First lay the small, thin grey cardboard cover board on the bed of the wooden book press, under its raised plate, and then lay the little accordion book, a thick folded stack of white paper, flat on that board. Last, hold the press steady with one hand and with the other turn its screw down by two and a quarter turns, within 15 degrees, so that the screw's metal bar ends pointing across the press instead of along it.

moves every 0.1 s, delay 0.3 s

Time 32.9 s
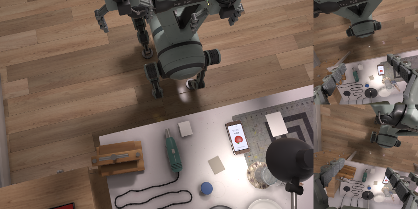C576 R481667353500600500597500524116e434646411 L549683361500600500597500524116e618644406

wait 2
R500502497500501498500
R499505493499502495500
R499508489498504492500
R499510485497505489500e486510501
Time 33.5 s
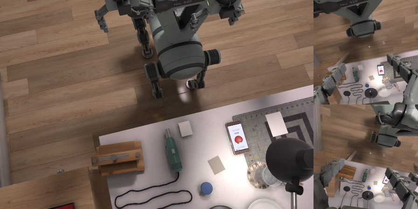C576 R481667353500600500597500524116e434646411 L549683361500600500597500524116e618644406

R500512481497507486500e484512501
R500514477497508483500e479516500
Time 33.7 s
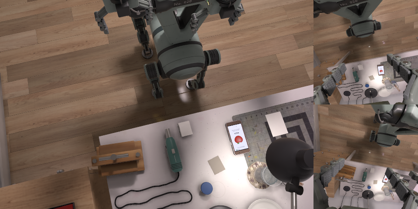C576 R481668351505600499597495522116e431648410 L549683361500600500597500524116e618644406

R501516473497510480500e476521498
R502517469497512477500e474525497
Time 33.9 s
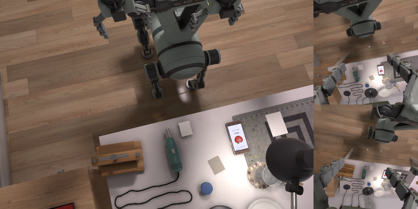C576 R481671347514599496598487518116e428650411 L549683361500600500597500524116e618644406

R503517466498513474500e472529496
R505517464499514472500e472532495
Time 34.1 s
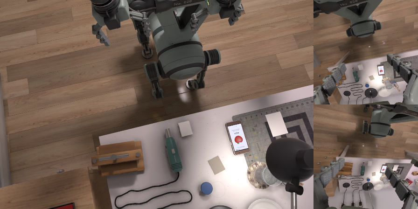C576 R481674341527596493596474511116e422655410 L549683361500600500597500524116e618644406

R506518462501515471500e472536493
R508517460502516469500e473539491
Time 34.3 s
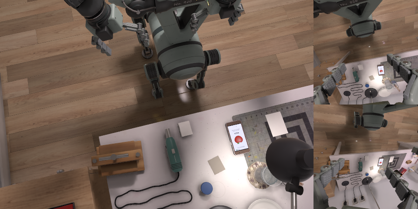C576 R481677336539591489592461505116e420658410 L549683361500600500597500524116e618644406

R510517458504517468500e474543489
R511518459507518467500e477546486
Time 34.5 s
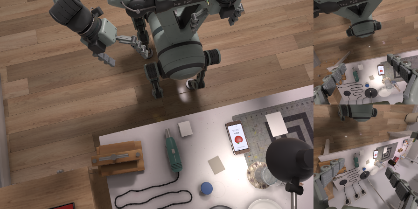C576 R482681328556581484582443496116e413664408 L549683361500600500597500524116e618644406

R512519459509517466500e480547485
R514520460511517466500e484548482
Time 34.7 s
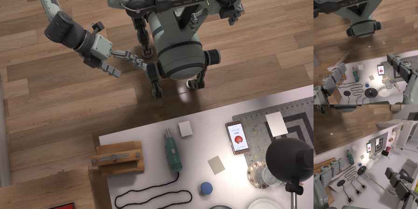C576 R484684320571567478565426486116e408673406 L549683361500600500597500524116e618644406

R516522462513517468500e488549480
R519525465515515469500e492548478
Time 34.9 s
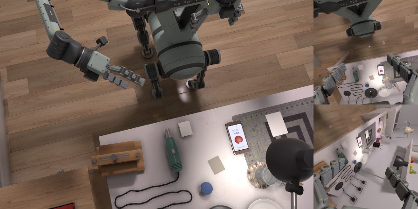C576 R487688310582549471542413475116e403682403 L549683361500600500597500524116e618644406

R522527469517514470500e497546475
R524529473519513472500e500544475
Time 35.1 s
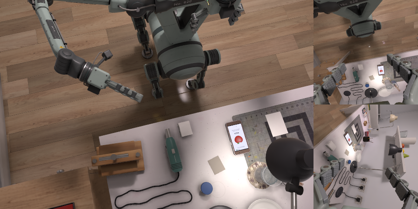C576 R490693301588529463515408463116e399693399 L549683361500600500597500524116e618644406

R527531478519512474500
R529532483519511477500
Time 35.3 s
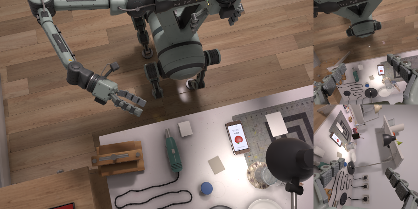C576 R495700292588509454483415450116e397709391 L549683361500600500597500524116e618644406

R531533488520509480500
R532532494520508483500
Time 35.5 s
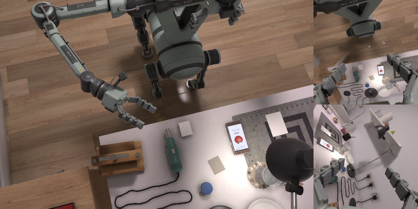C576 R499705288585501448466425443116e397714388 L549683361500600500597500524116e618644406

R533532499519507485500
R531530503517505487500
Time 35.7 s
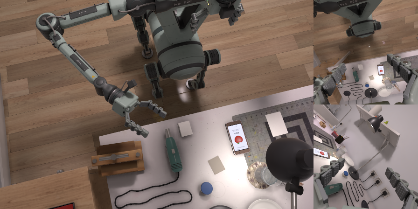C576 R505712284580494441449442437116e399723382 L549683361500600500597500524116e618644406

R529528505516504490500
R526524507514503492500e513516483
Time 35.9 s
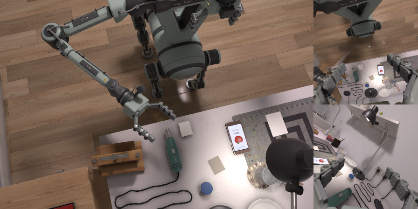C576 R514720282575493434436464432116e403732374 L549683361500600500597500524116e618644406

R523520509511502494500e512511485
R518517508509502496500
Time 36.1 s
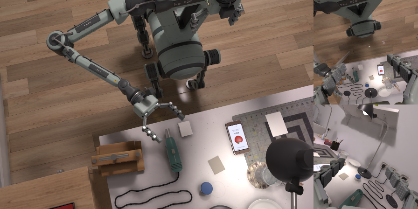C576 R519725282572493431432476431116e405736372 L549683361500600500597500524116e618644406

R513513506507502497500
R510508505505501498500
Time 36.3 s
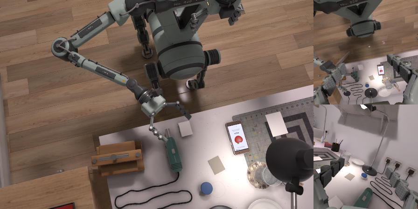C576 R527732284570497428428490431116e409741366 L549683361500600500597500524116e618644406

R506505504503500499500
hold
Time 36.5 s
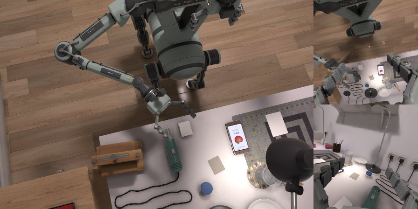C576 R530735285569499427427495431116e410742365 L549683361500600500597500524116e618644406

hold
R501501499500500501460
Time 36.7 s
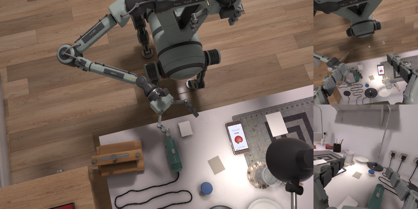C576 R532737287568501427427499432116e412744364 L549683361500600500597500524116e618644406

R506506495502502502460
R513512490504503503460
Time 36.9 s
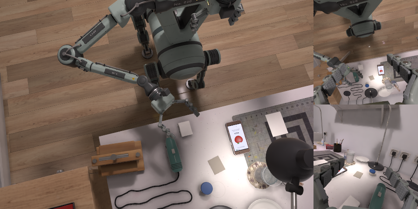C576 R532737287568501427427500432116e412744364 L549683361500600500597500524116e618644406

R520519484507505506500
R525524481509507507460
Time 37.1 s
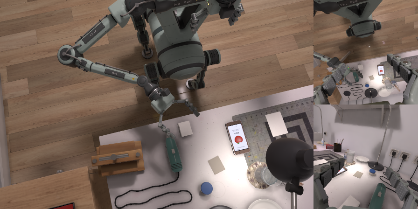C576 R533737287568502427427500432116e412744363 L549683361500600500597500524116e618644406

R528526480509508508462
R528528479510508508500
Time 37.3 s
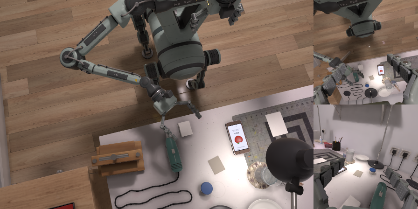C576 R535740285566505425425500434115e415746360 L549683361500600500597500524116e618644406

R528528478511508507500
R528527478511509507500
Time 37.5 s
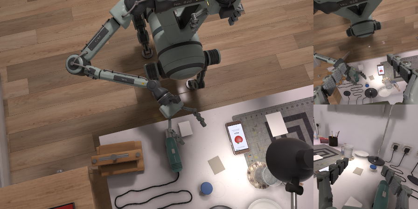C576 R541745280561514422422500438093e422748353 L549683361500600500597500524116e618644406

R527526480510508506500
R525524482509507505500
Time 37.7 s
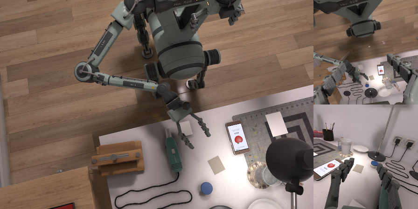C576 R547751276555523420418500443068e431750346 L549683361500600500597500524116e618644406

R519519485508506504500
R513513489506504503500
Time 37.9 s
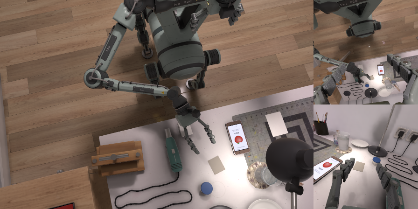C576 R553757270549532419414500448068e442752340 L549683361500600500597500524116e618644406

R506506495503502501500
R502502499501501500500
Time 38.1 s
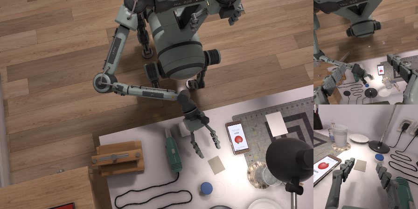C576 R559763266543540419412500453068e451753336 L549683361500600500597500524116e618644406

hold
R499500500
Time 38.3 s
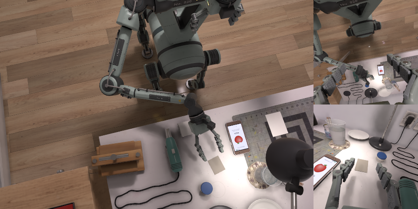C576 R562766264539545420410500456068e457753334 L549683361500600500597500524116e618644406

hold
hold
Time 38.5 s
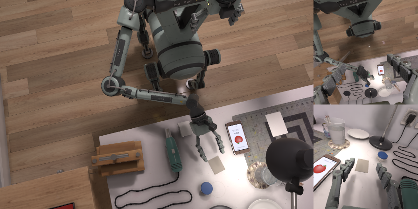C576 R563766264539545420410500457068e458753333 L549683361500600500597500524116e618644406

R504511498498500499500
R507522495497499499500
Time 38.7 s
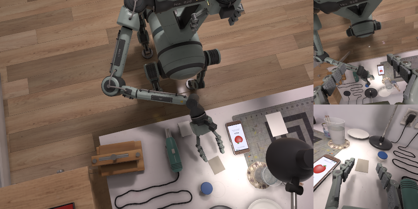C576 R563766264538546420410500457068e458753333 L549683361500600500597500524116e618644406

R508527494497499499500
R507525494497500498500
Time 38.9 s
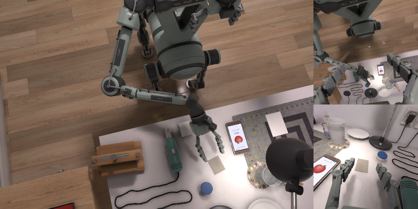C576 R562766264539545420410500457068e457753333 L549683361500600500597500524116e618644406

R506520496
R503515496
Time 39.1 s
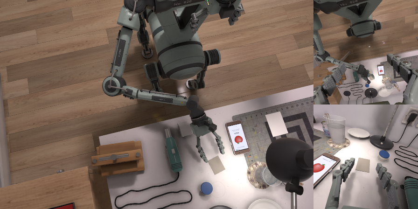C576 R564771263539543419410500456068e458755334 L549683361500600500597500524116e618644406

R501507497
hold
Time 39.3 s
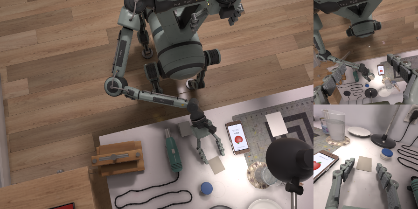C576 R566777261540541418410500456068e460759335 L549683361500600500597500524116e618644406

hold
R500502500
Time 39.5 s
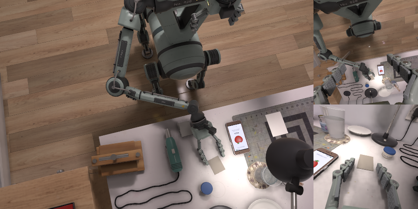C576 R566780260540540418410500456068e461760336 L549683361500600500597500524116e618644406

R500503500
hold
hold
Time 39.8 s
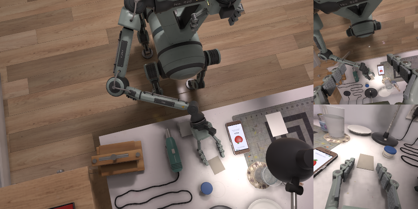C576 R566780260540541418410500456068e461760336 L549683361500600500597500524116e618644406

R500502500501500500490
R500501500501500500490
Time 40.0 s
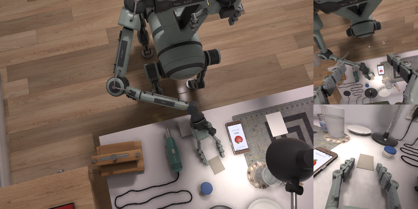C576 R566781260540540418410500456068e461761336 L549683362500600500597500524116e618644406

R500500500500500500490
hold
R500501500500500500486
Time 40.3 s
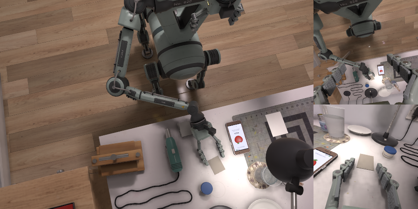C576 R566781260540540418410500456068e461761336 L549683362500600500597500524116e618644406

R500501500
hold
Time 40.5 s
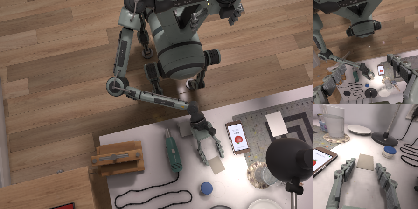C576 R566780260540540418410500456058e461760336 L549683361500600500597500524116e618644406

hold
hold
hold
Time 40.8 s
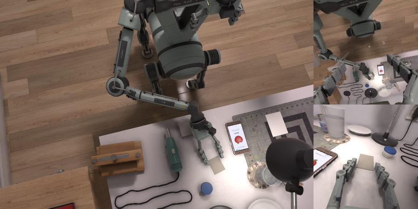C576 R566780260540540418410500456058e461760336 L549683361500600500597500524116e618644406

hold
R499489500501500500490
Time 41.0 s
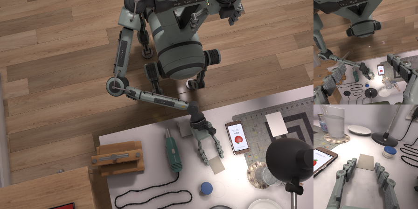C576 R566780260540540418410500456055e461760336 L549683361500600500597500524116e618644406

R496478502501500500490
R481473508499502500500
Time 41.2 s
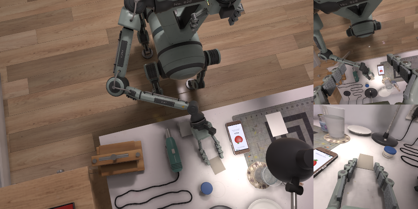C576 R566780260540540418410500456053e461761336 L549683361500600500597500524116e618644406

R465476514499504500500
R456478517499505500500
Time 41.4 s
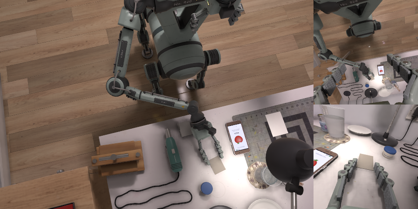C576 R566779260540541418410500456053e461760336 L549683361500600500597500524116e618644406

R453480519499506500500
R452483519499506500500
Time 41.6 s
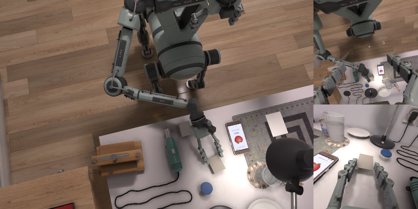C576 R563773262539540417410500457053e457757335 L549683361500600500597500524116e618644406

R452485519499506500500
R451490519499506499500
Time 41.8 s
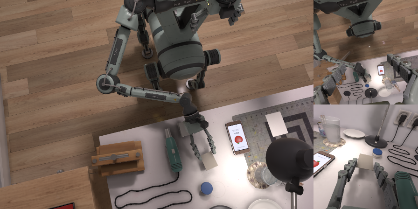C576 R553768266536540416408500461053e449755338 L549683361500600500597500524116e618644406

R450494519499507499500
R449498519499507500500
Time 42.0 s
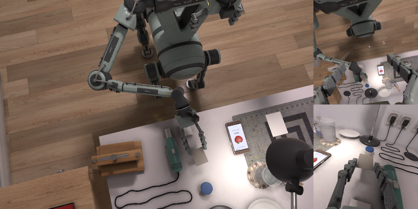C576 R543764270533539414407500464053e440753341 L549683361500600500597500524116e618644406

R450502518499506500500
R451506517499505500500
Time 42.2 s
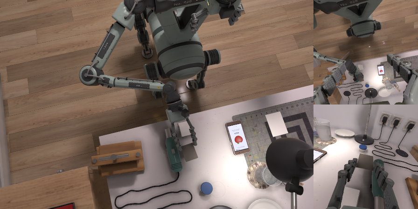C576 R532762275529538412405500468053e432751346 L549683361500600500597500524116e618644406

R453508515499505500500
R463507511499504500500
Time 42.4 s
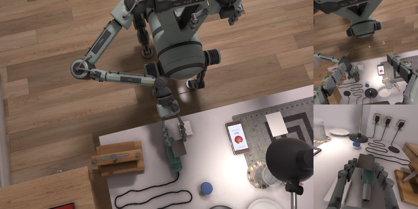C576 R521761279525537411404500473053e423748352 L549683361500600500597500524116e618644406

R475505507
R487503503
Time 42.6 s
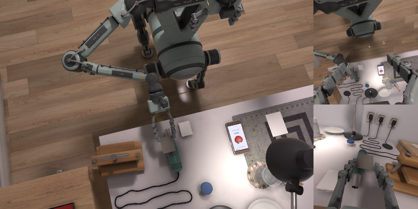C576 R510762283522537410403500477053e415744360 L549683361500600500597500524116e618644406

R496501501500501500500
hold
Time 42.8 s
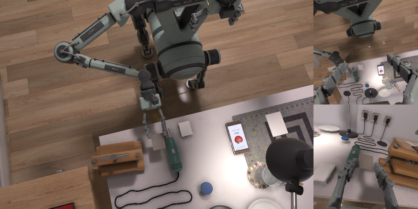C576 R502764286519536409402500479053e409740367 L549683361500600500597500524116e618644406

hold
R489504501
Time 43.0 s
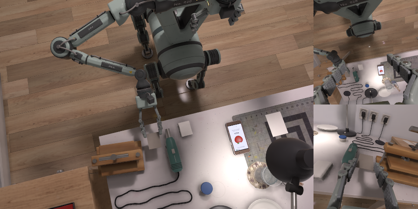C576 R498765286519536409402500480053e406738370 L549683361500600500597500524116e618644406

R478507502499501500500
R473508502499502500500
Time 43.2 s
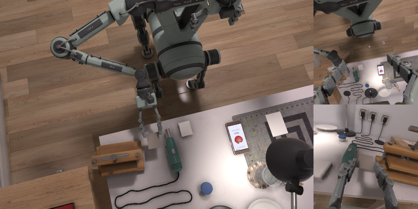C576 R498765286518536408402500481053e407738369 L549683361500600500597500524116e618644406

R471509501
R469509498499501500500
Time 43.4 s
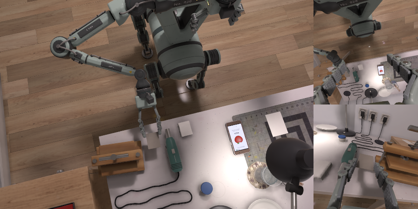C576 R497765287518536408402500481053e406737371 L549683361500600500597500524116e618644406

R468510496
R468509493
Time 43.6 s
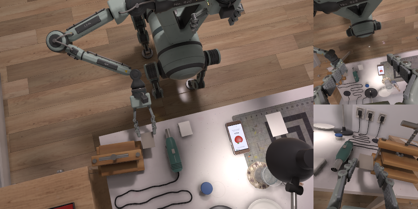C576 R491767287517535408402500482053e403733375 L549683361500600500597500524116e618644406

R471508490499500500500
R474506488499499500500
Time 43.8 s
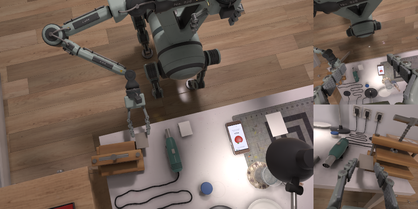C576 R482770287516534407401500483053e399725382 L549683361500600500597500524116e618644406

R478505487499499500500
R482503485499499500500
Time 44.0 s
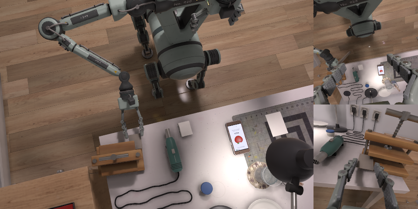C576 R477771285516534407401500483053e398723384 L549683361500600500597500524116e618644406

R485503483500498500500
R486502482500497500500
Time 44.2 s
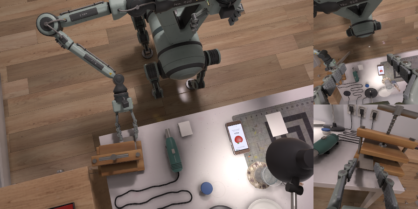C576 R471773283517533407402500482053e397720386 L549683361500600500597500524116e618644406

R488501482500497500500
R492501484500498500500
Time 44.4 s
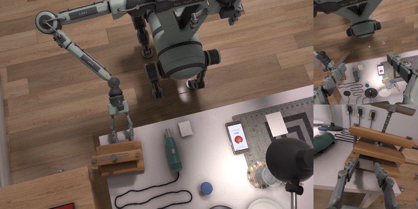C576 R467773279518532407402500481053e397719387 L549683361500600500597500524116e618644406

R496502487500498500513
R498502493
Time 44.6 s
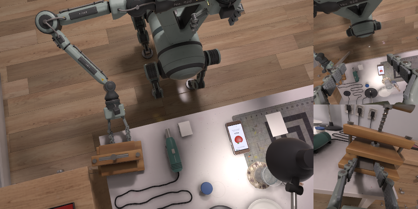C576 R464774275520532408402500479053e397719387 L549683361500600500597500524116e618644406

hold
hold
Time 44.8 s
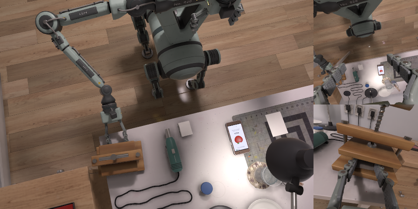C576 R462774272522532408403500477053e397720387 L549683361500600500597500524116e618644406

hold
hold
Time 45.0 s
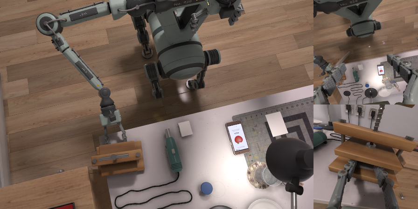C576 R461775270523532408403500476053e398721386 L549683361500600500597500524116e618644406

hold
hold
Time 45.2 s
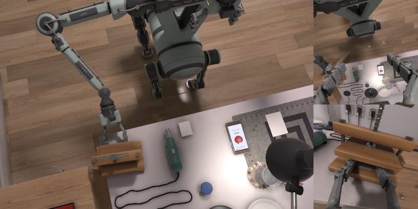C576 R462775270523532408403500476066e398721386 L549683361500600500597500524116e618644406

R498499508
R498498515
R503497518
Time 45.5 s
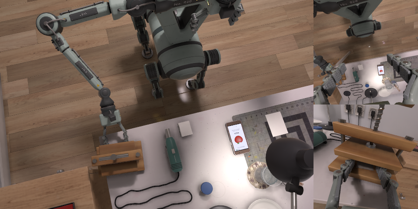C576 R462775270523532408403500476066e398721386 L549683361500600500597500524116e618644406

R511497518
R520497517
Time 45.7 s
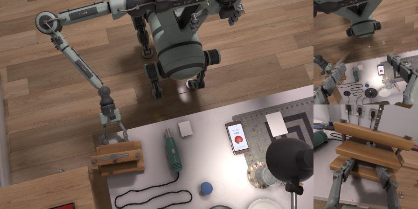C576 R461775272523532408403500476066e397719387 L549683361500600500597500524116e618644406

R526497515
R530496515501499500500
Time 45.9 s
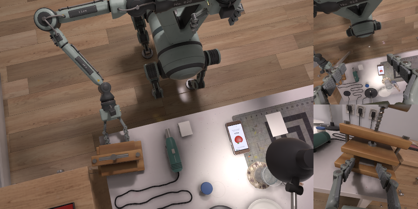C576 R462774276523532408403500476066e397717389 L549683361500600500597500524116e618644406

R532496516
R534497517
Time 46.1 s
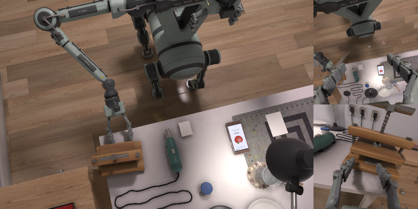C576 R467773280523532408403500476066e397717389 L549683361500600500597500524116e618644406

R538497518501499500500
R543497519
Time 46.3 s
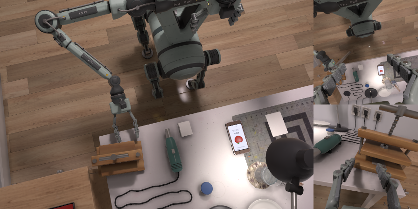C576 R476772284523533409403500475066e397720387 L549683361500600500597500524116e618644406

R547497520e513533473
R549498519500499501500
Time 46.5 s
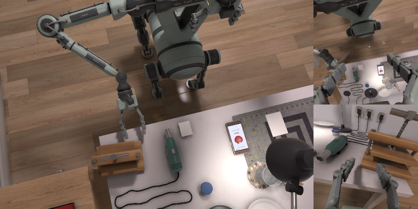C576 R482772287523534409403500475066e398722385 L549683361500600500597500524116e618644406

R551498517
R551499516501500500500
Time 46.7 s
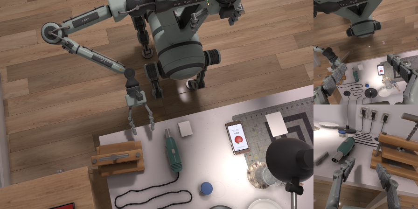C576 R492771292524534409403500475066e400728381 L549683361500600500597500524116e618644406

R551499516501501500500
R549500516501501500500
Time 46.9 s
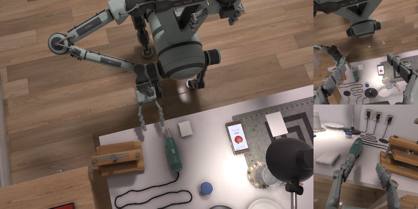C576 R503770296524534409403499474066e404736374 L549683361500600500597500524116e618644406

R546500514
R536500511500501500500
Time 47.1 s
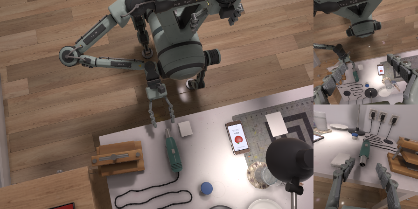C576 R517770300523535409403500475066e417752361 L549683361500600500597500524116e618644406

R525501508
R513500504
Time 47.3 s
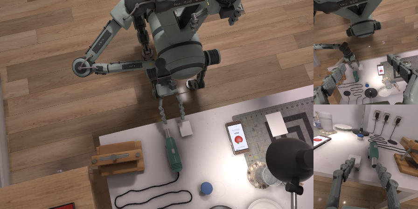C576 R527770303523536409403500475066e429761354 L549683361500600500597500524116e618644406

hold
R500500500
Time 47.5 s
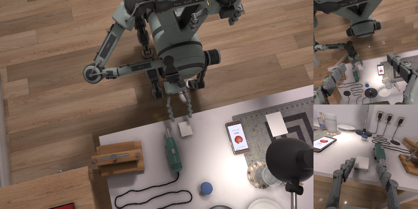C576 R532770305522536409403499476066e433764352 L549683361500600500597500524116e618644406

hold
R500502500
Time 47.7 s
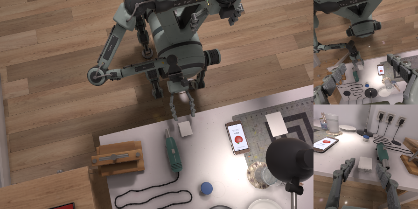C576 R534770306522536409403499476066e438766351 L549683361500600500597500524116e618644406

R500509497499500499500
R500516493497499499500
R501519490496498499500
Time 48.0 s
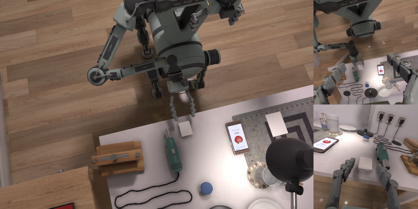C576 R534770306522536409403500476066e438766351 L549683361500600500597500524116e618644406

R501519490
R502515491499499500500
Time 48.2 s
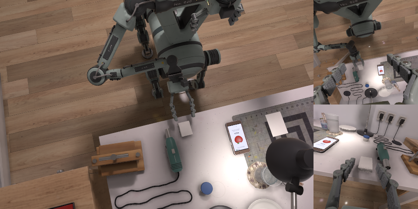C576 R534773305522534409403500476066e436767353 L549683361500600500597500524116e618644406

R502511493
R501506496
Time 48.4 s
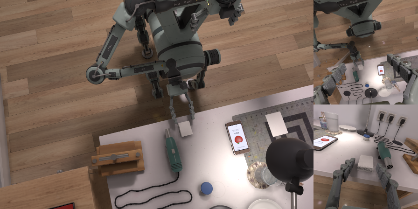C576 R534777302524532408403500475066e435767354 L549683361500600500597500524116e618644406

hold
hold
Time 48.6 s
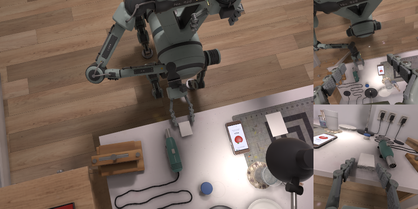C576 R534779301524531408403500474066e435767354 L549683361500600500597500524116e618644406

R500501500500500500477
hold
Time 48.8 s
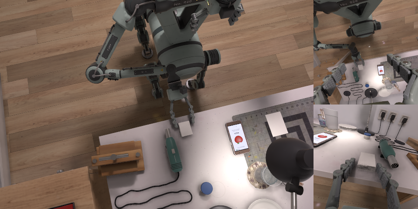C576 R535781300524531408403500474066e435768355 L549683361500600500597500524116e618644406

hold
hold
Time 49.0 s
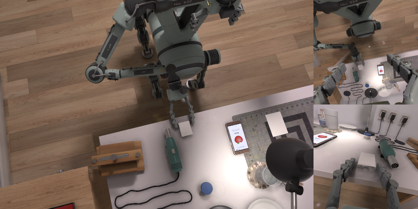C576 R535781300525531408403500474066e435768355 L549683361500600500597500524116e618644406

hold
R499501499
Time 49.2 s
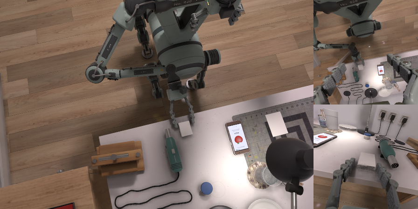C576 R535781300525531408403500474066e435768355 L549683361500600500597500524116e618644406

hold
hold
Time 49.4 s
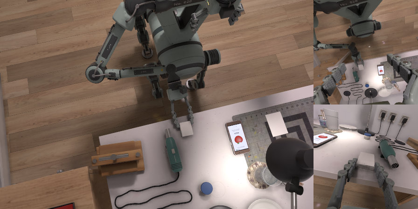C576 R535781300525530408403500474054e435768355 L549683362500600500597500524116e618644406

R499489500
R497477501500502500500
R486469509500507500500
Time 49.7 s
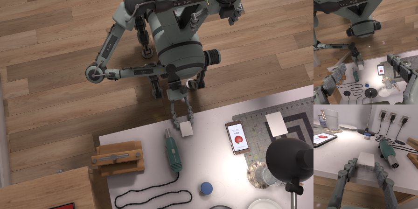C576 R535781300525530408403500474053e435768355 L549683361500600500597500524116e618644406

R473469516499512500500
R460476510499516500500
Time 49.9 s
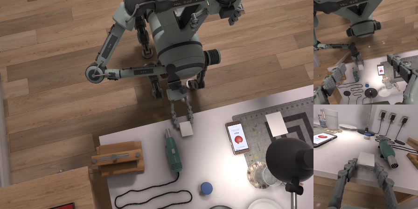C576 R535779300525531408403500474053e435767354 L549683361500600500597500524116e618644406

R452486499499518500500
R448496490499516500500
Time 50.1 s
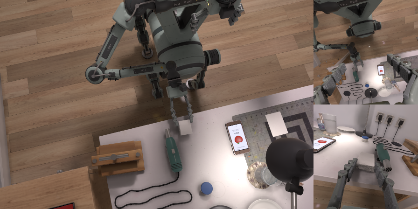C576 R532773302521531407402500478053e435766353 L549683361500600500597500524116e618644406

R448503487499513500500
R449508486500508500500
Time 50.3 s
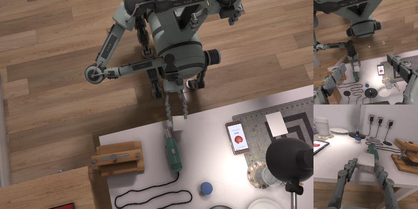C576 R524767304510531405401500489053e434766353 L549683361500600500597500524116e618644406

R453511487e457465527
R463510491500500500500
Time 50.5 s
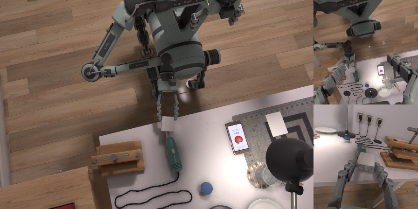C576 R509766302497530405400500504053e426761358 L549683361500600500597500524116e618644406

R475507494500498500500
R488503496
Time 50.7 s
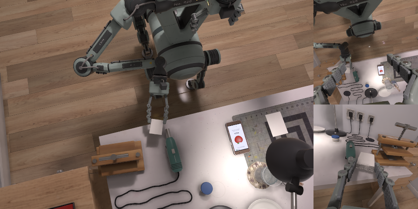C576 R501767299493530405400500508053e421758361 L549683361500600500597500524116e618644406

R496501499
hold
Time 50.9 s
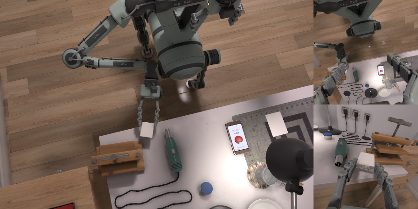C576 R492770297493530405400500508053e413750367 L549683361500600500597500524116e618644406

hold
R491502496500499500500
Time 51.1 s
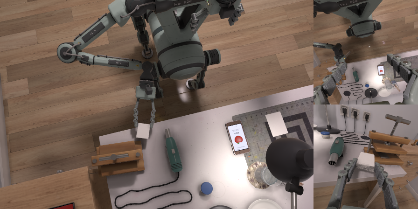C576 R489771296494530405400500506053e409747369 L549683361500600500597500524116e618644406

R481504493500497500500
R477504490500496500500
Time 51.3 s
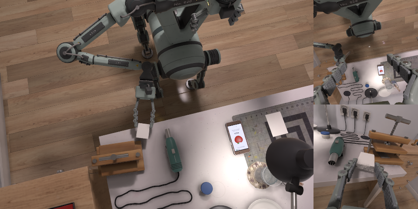C576 R489771296494530405400500506053e409747370 L549683361500600500597500524116e618644406

R476503488500495500500
R476502486499494500500
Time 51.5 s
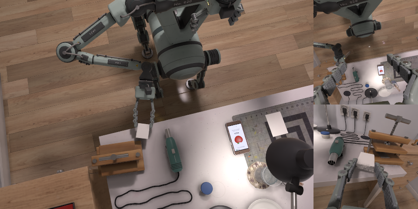C576 R488771296494530405400500506053e408745371 L549683361500600500597500524116e618644406

R477501485499494500500
R479501483500494500500
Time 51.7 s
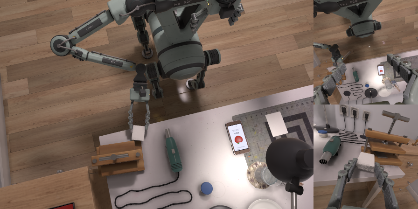C576 R482772293498530405400500502053e402735377 L549683361500600500597500524116e618644406

R481501482500494500500
R484501482499494500500
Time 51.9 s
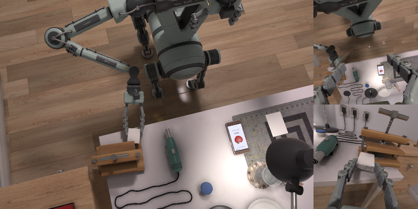C576 R477772290502529404400500498053e401731380 L549683361500600500597500524116e618644406

R486501482499494500500
R487501482500494500500
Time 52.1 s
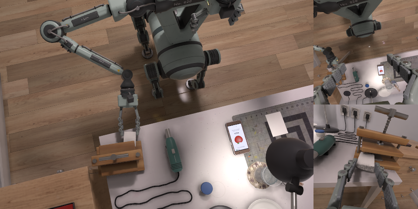C576 R473773287506529404400500494053e399726383 L549683361500600500597500524116e618644406

R488501481501494500500
R489501481500495500500
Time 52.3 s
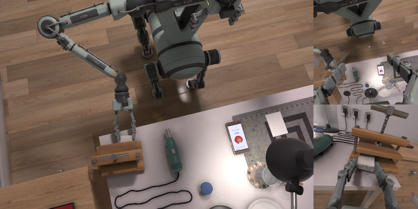C576 R469773283510528405401500489053e398722385 L549683361500600500597500524116e618644406

R491501481500495500500
R494502484501496500500
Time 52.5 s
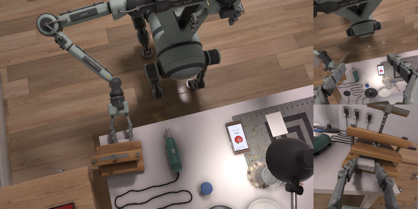C576 R466773279515528405401500484053e398721386 L549683361500600500597500524116e618644406

R496503488501498500511
R499502493500499500500
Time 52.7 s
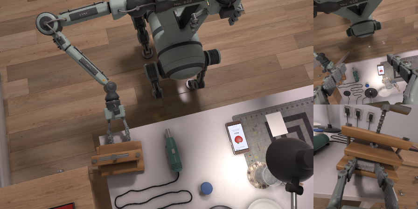C576 R464774274519529406402500480053e397720386 L549683361500600500597500524116e618644406

hold
hold
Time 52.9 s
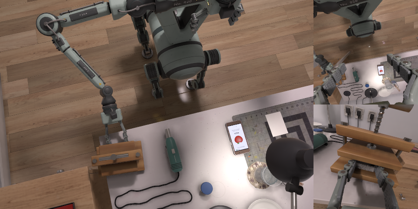C576 R462774270522529407403500477053e398721386 L549683361500600500597500524116e618644406

hold
hold
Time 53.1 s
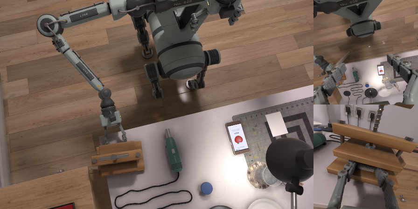C576 R462775269523529407403500476053e398722385 L549683361500600500597500524116e618644406

hold
hold
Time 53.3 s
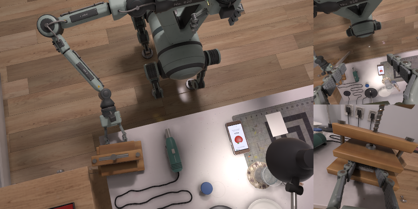C576 R462775269523529407403500476058e398722385 L549683361500600500597500524116e618644406

R498499508 L495506491503496501460
R496498515 L490513482506492502460
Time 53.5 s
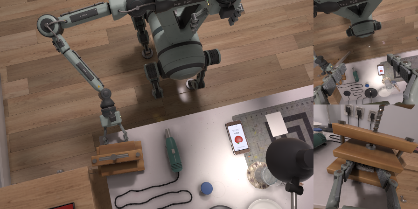C576 R462775269523529407403500476064e398722385 L549683361500600500597500524116e618644406

R496498518502501501500 L486519475509489503460
R496497519505503502500 L485521472510487504500e483508473
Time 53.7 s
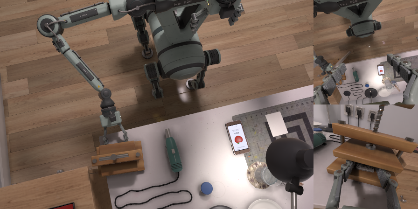C576 R462774269523529407403500476064e398722385 L548683361499600500597500525116e618644406

R496493519510504502500 L484522470510486505460e484510473
R497490518514505503500 L483522470509486505461
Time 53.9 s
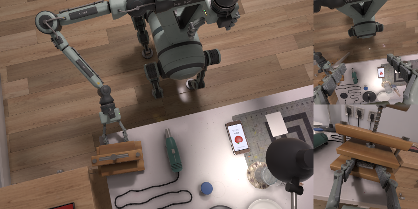C576 R461774273523530407403500476065e397719387 L546687356498600506595500532116e616645402

R499485513516504503500 L483522470509486506500
R501481508517502503500 L483521470509486506500
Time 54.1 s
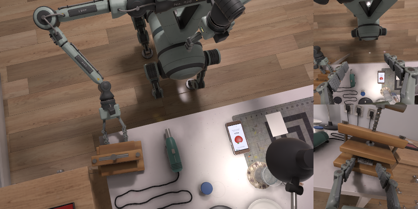C576 R460773277520535408402500479065e397715389 L542692350494599514591500541098e612646395

R502477502517501503500 L483521470508486507500
R503474497516500503500 L484521471507487507500e492517477
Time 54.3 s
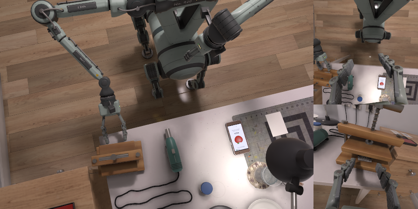C576 R459770281515545412401500483065e397711392 L538697343488597521586500551073e608649389

R505471493516499502500 L484521471507487508500e492518479
R504469492516499502460 L483521470507486508500
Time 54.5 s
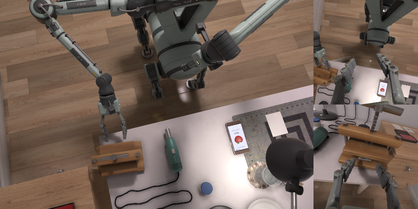C576 R459764282512559420401499485065e397706392 L534702335479594527578500562065e605656379

R504470491517498502460e517574453 L483521469507486508500
R504469489517498503460 L484520470506486509500
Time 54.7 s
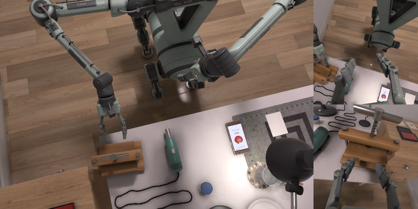C576 R460759281511566426401499484065e397707391 L531706330473592529574500568065e604657377

R506467488516497503500 L484521470505486509500
R506467488516498504460 L484521470505486509500
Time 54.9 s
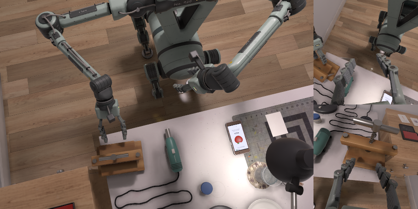C576 R461752280511575435401500483065e398719385 L527711323465588531566500575065e602662372

R505466487516498505460e540485445 L483521469505486510500
R506466487516498505469e535469455 L483521469505486511500
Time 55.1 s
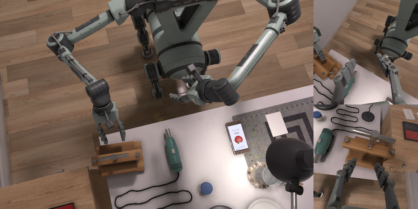C576 R462745277511583446402501481051e405734372 L523715317456584531558500582065e601668367

R504470489513499504500e527467469 L483521469504486511500
R502476492509499503500e517465481 L483521469503486511500
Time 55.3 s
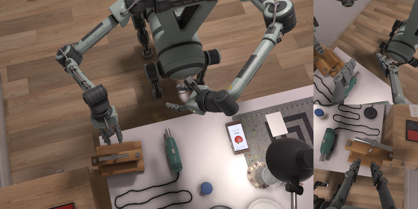C576 R463738275510590457402501478024e414736358 L520720310447579530549500587065e600673363

R501486495505500502500e506474493 L482521468502486510500
R500495498e501490498 L482521468502485511500
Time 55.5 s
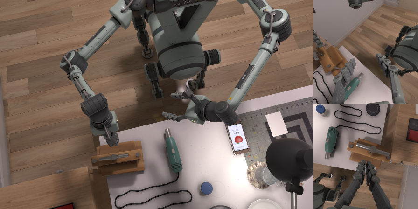C576 R464729272508595471403501476000e424726345 L515726301436572526537499593065e599682358

L483520468501485511500
L484520469501486511500
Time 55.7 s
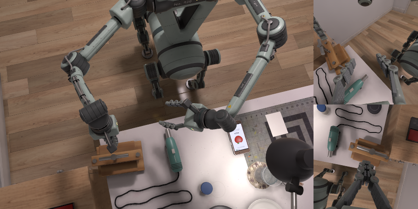C576 R464726271507597475403500476000e426722343 L512729296430567522530500595065e598685357

L483520468500486512500
L483521468500485512500
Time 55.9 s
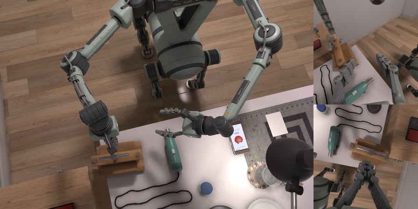C576 R464726270506597475403500476000e426719343 L508734289422561515519500598065e597691354

L484520468499485511500e496526494
L484519468498486511500e492525496
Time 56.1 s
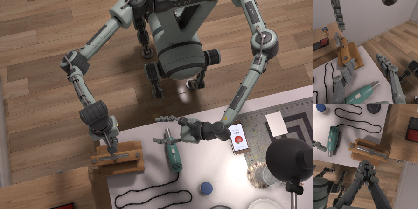C576 R464726270506597475403500476000e426720343 L505738282416554508509500600065e597697352

L486516473498488510500e492524497
L489514479499490508500e494523498
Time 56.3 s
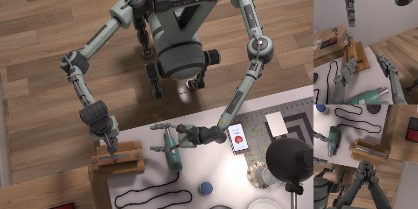C576 R464726270506597475403500476000e426719343 L500744273411545496496499600065e595707350

L494507487499493504500
R500499500
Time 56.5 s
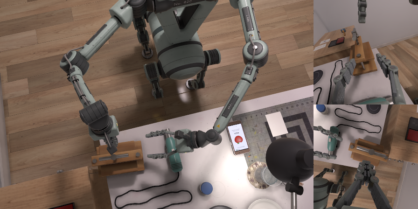C576 R464726270506597475403500476000e426719343 L497748269409539489488500599065e594710350

hold
L500499500
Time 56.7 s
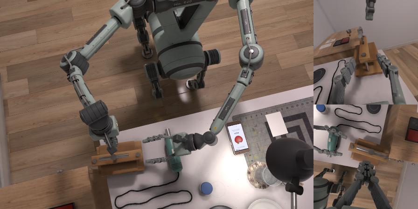C576 R464726270506597475403500476000e426719343 L496750264408535483482499598065e592715349

hold
L499500500500500501490
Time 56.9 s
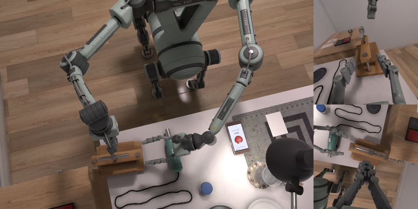C576 R464726270506597475403500476000e426719343 L495750264408535482481500598065e592716349

R501504500500503500500 L493504498
R501509499500508500500e495499503 L486509496
R500513498500512500500e493496505 L481511496
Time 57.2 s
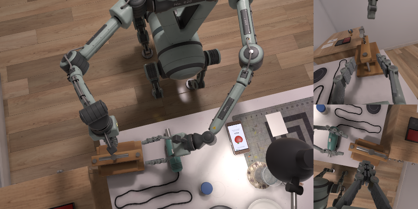C576 R464726270506597475403500476000e426719343 L495750264408535482481500598065e592716349

R501513498500514500500 L483510495
R504515498500512500500 L489506497
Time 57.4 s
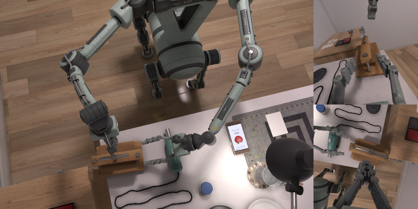C576 R464726270506597475402500478000e426720343 L494751264408534482481500598063e590717349

R507516497500509500500 L496503498
R509513498500506500500e496491504 Le499499500
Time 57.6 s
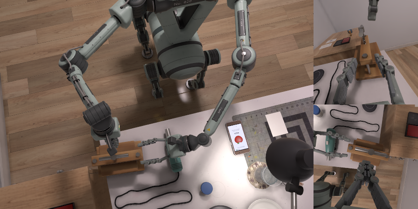C576 R465729270503597474401500487000e425719344 L490753263408534482481500598055e584720349

R509510498
R505505499
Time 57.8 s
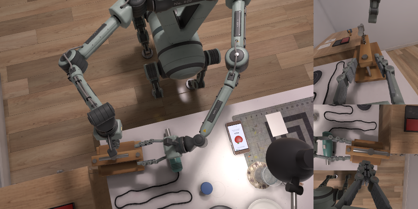C576 R466733269500597474400500498000e425720344 L487755262408534482481500598055e579722349

hold
L500500500
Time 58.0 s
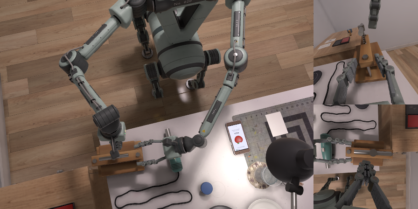C576 R467736269499597474400499501000e424719344 L487755262408534482481499598055e579721349

L500500500500501500473
L500500500
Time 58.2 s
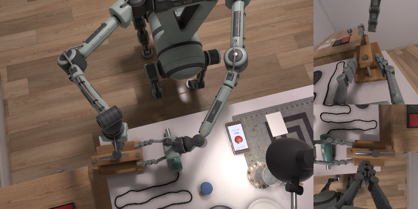C576 R469737269499597474400499502000e424718344 L487755262408534482481500598055e579721349

hold
hold
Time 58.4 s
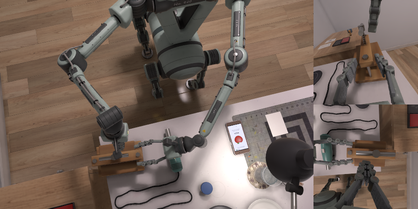C576 R469737269499597474400500502000e424718345 L487755262408534482481500598055e579721349

hold
hold
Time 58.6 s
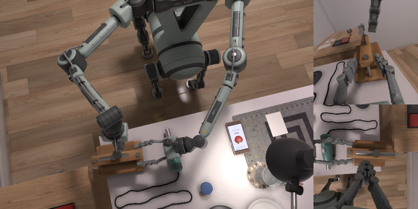C576 R469737269499597474400500502000e424718345 L487755262408534483482500598055e578722349

hold
L500500499500499500500
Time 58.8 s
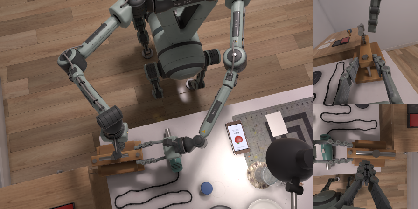C576 R469737269499597474400500502000e424718345 L487755262407534483482500598040e578722349

hold
hold
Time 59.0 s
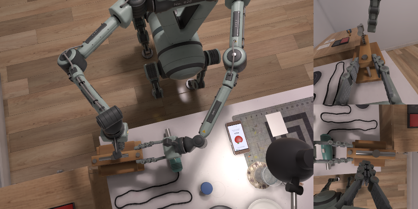C576 R469737269499597474400500502000e424718345 L487755262407534483482500598040e578722349

hold
hold
L500500498
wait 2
R506500495
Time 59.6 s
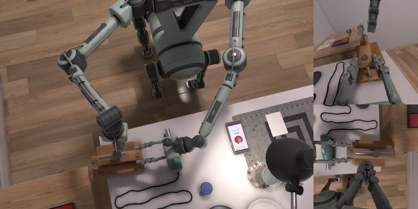C576 R469737269499597474400500502000e424718345 L487755262407534483482500598040e578722349

R511500490
R514500485
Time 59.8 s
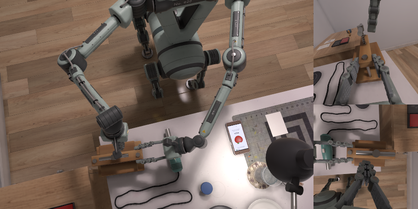C576 R469737269499597474400500502000e424718345 L487755262407534483482500598040e578722349

R512501481
R507501475
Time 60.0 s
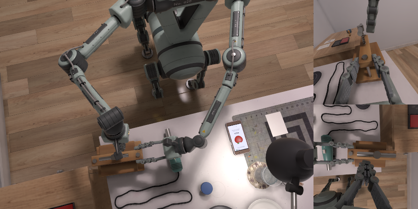C576 R470737267499597474400500502000e425718344 L487755262407534483482500598040e578722349

R500501470
R490501471
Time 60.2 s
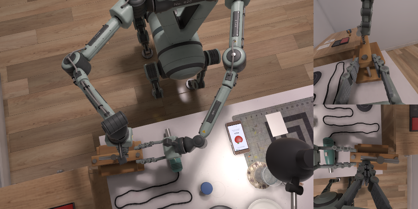C576 R473737264499597475400500502000e429717341 L487755262407534483482500598040e578722349

R482501475
R474500482
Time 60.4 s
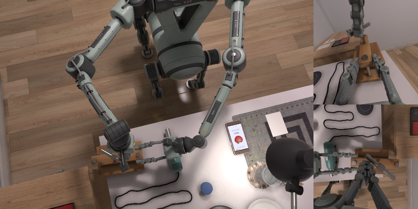C576 R474737258499597475400500502000e433717338 L487755262407534483482500598040e578722349

R470501491
R469501502
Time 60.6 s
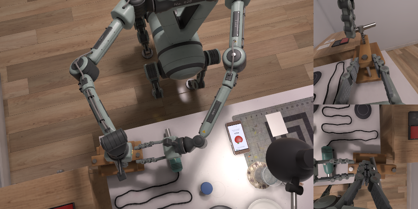C576 R472737252499597475400500502000e437716336 L487755262407534483482500598040e578722349

R471502511
R477502520
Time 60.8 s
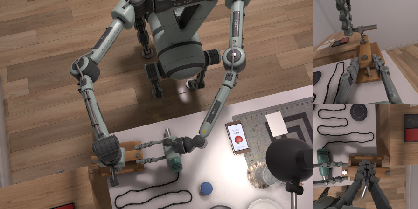C576 R466737248499597475400500502000e438715335 L487755262407534483482500598040e578722349

R484501526
R493501529e475504521
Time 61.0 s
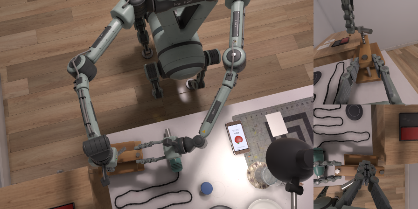C576 R459738250499597474400500502000e435715337 L487755262407534483482500598040e578722349

R503501530e479503519
R514501527e487502512
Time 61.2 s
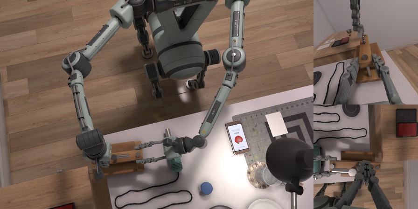C576 R454738255499596474400500502000e429716341 L487755262407534483482500598040e578722349

R522501522
R528501513
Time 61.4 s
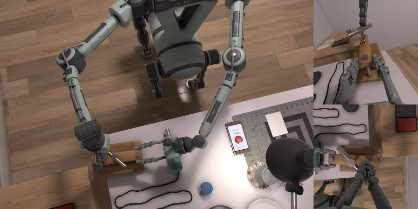C576 R454738261499596473400499502000e423717345 L487755262407534483482500598040e578722349

R531501504
R531501494
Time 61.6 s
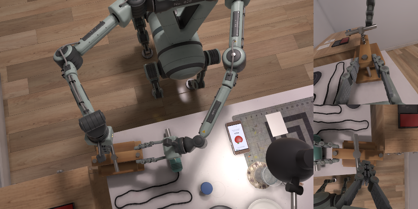C576 R457738267499596473400499502000e420718348 L487755262407534483482500598040e578722349

R527501485
R520501476
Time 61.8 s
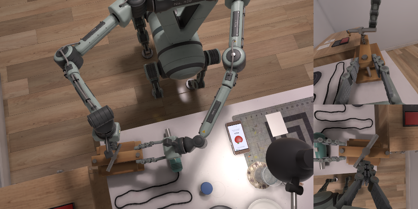C576 R463738269499596473400499502000e420718348 L487755262407534483482500598040e578722349

R512501471
R501501469
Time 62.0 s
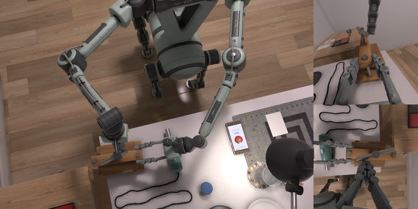C576 R470739267499597474400499502000e424718345 L487755262407534483482500598040e578722349

R492501470
R482501475
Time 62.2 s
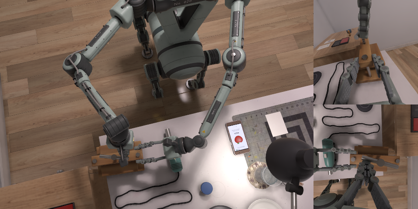C576 R474739261499597475400500502000e429718340 L487755262407534483482500598039e578722349

R475501482
R470501491
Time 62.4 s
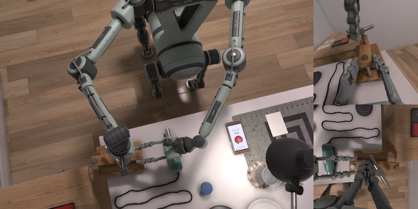C576 R473739255499597475400500502000e434717337 L487755262407534483482500598039e578722349

R469501500
R470501510
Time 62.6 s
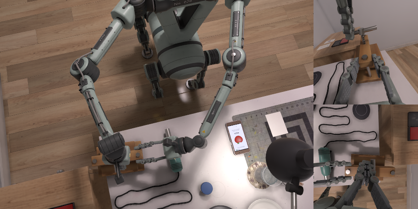C576 R469739250499597475400500502000e437716335 L487755262407534483482500598039e578722349

R475501519
R484502526
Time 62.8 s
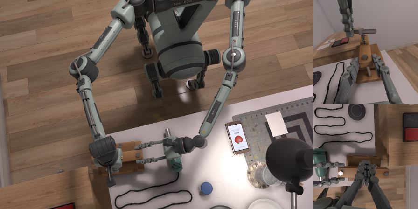C576 R461740249499597474400500502000e434716337 L487755262407534483482500598039e578722349

R493501530e475503521
R503501530
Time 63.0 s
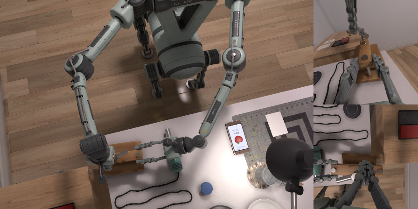C576 R456740251499597474400500502000e432716339 L487755262407534483482500598039e578722349

R512501528
R522502522
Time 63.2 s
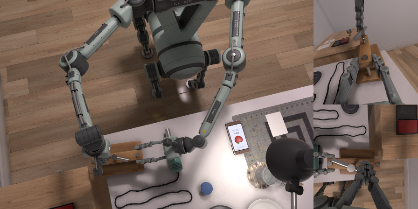C576 R453740259499596473400499502000e423718346 L487755262407534483482500598039e578722349

R528501515
R531501504
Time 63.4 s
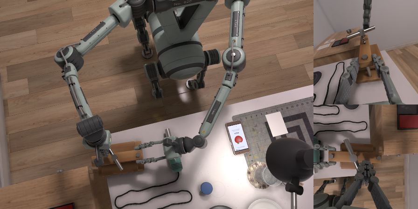C576 R455740264499596473400499502000e421718348 L487755262407534483482500598039e578722349

R531501494
R527501484
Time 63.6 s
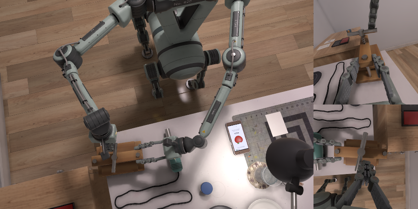C576 R460740268499596473400499502000e419719349 L487755262407534483482500598039e578722349

R521501477
R512501472
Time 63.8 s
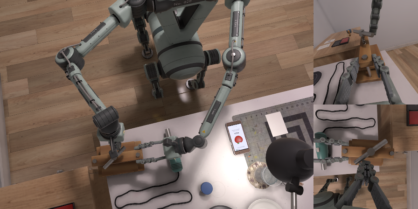C576 R467741269499596474400499502000e421719347 L487755262407534483482500598039e578722349

R503501470
R496501474
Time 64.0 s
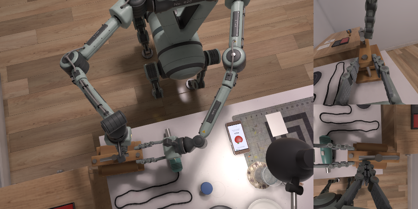C576 R473741263499597475400500502000e429719341 L487755262407534483482500598039e578722349

R491501480
R490500486
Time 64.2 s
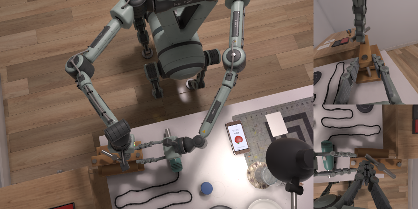C576 R474741257499597475400500502000e434718337 L487755262407534483482500598039e578722349

R492500491
hold
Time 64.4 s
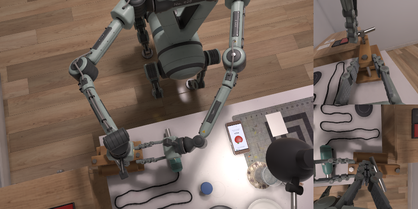C576 R473741253499597475400500502000e435718336 L487755262407534483482500598039e578722349

hold
hold
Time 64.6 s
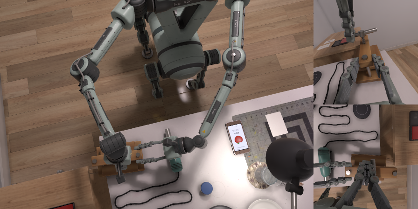C576 R471741250499597475400500502000e437717335 L487755262407534483482500598039e578722349

R503490503 L500500498500499500535
R506479507500500500540
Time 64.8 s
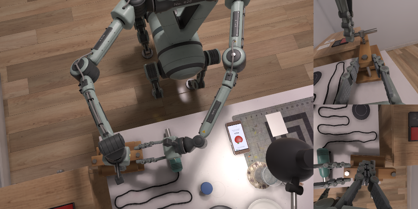C576 R471741250499597474400500502000e437717335 L487755262407534483482500598039e578722349

R505470511500500500540e500484501
R500466515500500500540e497482503 L502499499500498500540
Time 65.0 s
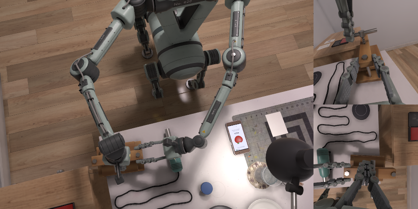C576 R471741250499597474400500502000e437717335 L487755262407534483482500598039e578722349

R496468523500500500540e487482511 L509493500500498500540
R495475530500500500540e478481518 L517485503500500500540
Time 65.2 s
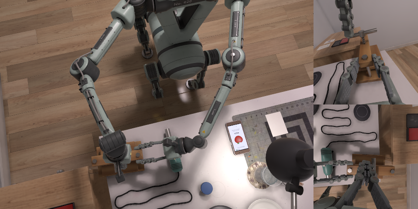C576 R472735252499597474400500502000e437715335 L487755262407534483483500598039e577722349

R495481528500500500540e482485514 L526476505500500500540
R497487520501500499540e489491509 L531473507500500500540
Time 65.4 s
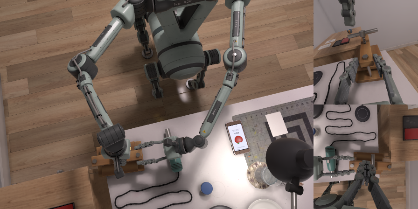C576 R471726257499596474400500502007e435709338 L489754262408534482481500598058e581720349

R499494510501500499540e495494504 L528478506501500500531
R499499503501500500540 L519485504
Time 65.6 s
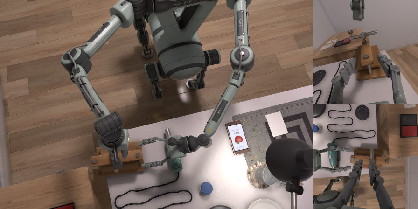C576 R470722263499596473400499502026e432707340 L492750262408534482481500598078e584719349

R500501500501500500540 L509492502
R500500499500500500540 L503497500500501500500
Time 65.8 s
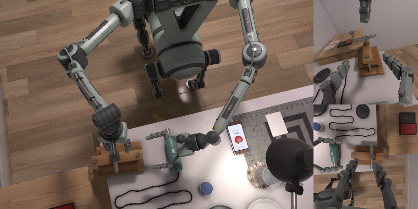C576 R470720266499596473400500502061e428705343 L501743264408534481480500598112e597711350

R500500500500500500500
R500500500 L499501500
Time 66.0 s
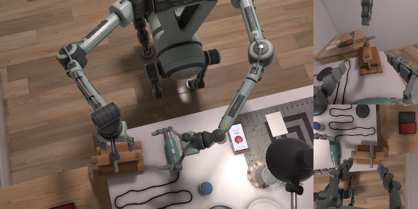C576 R470720267499597474400500502083e428704343 L503741264408534482480500598116e598710350

hold
hold
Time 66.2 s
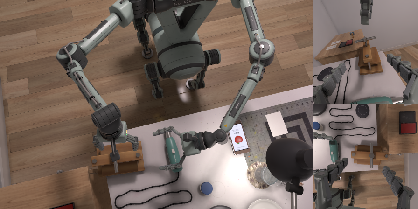C576 R470720266499597474400500502110e429704343 L503741264408534482481500598116e599709350

L500500501
hold
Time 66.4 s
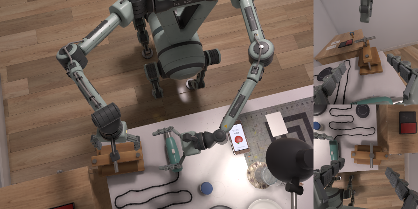C576 R470720266499597474400500502115e429704343 L503741264408534482481500598116e599709350

hold
hold
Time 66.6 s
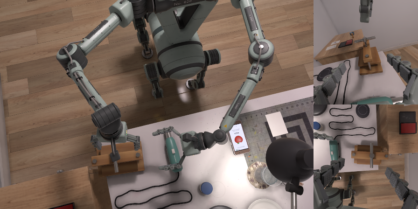C576 R470720266499597474400500502115e429704342 L503741264408534482481500598116e598710350

hold
hold
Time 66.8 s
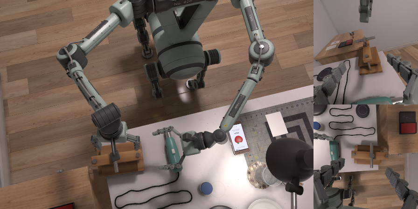C576 R470720266499597474400500502115e429704342 L503741265408534482481500598116e599709350

hold
hold
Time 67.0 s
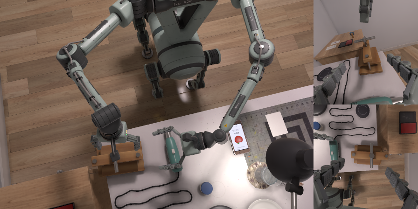C576 R470720266499597474400500502115e429704342 L503741265408534482481500598116e599709350

hold
hold
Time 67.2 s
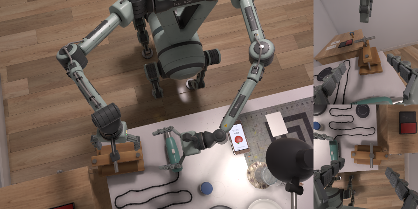C576 R470720266499597474400500502115e429704342 L503741265408534482481500598116e599709350

hold
hold
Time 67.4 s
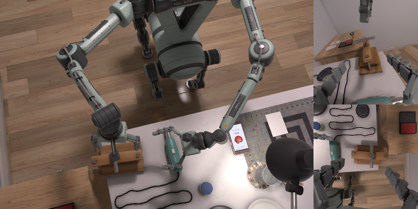C576 R470720266499597474400500502115e429704342 L503741265408534482481500598116e599709350

done
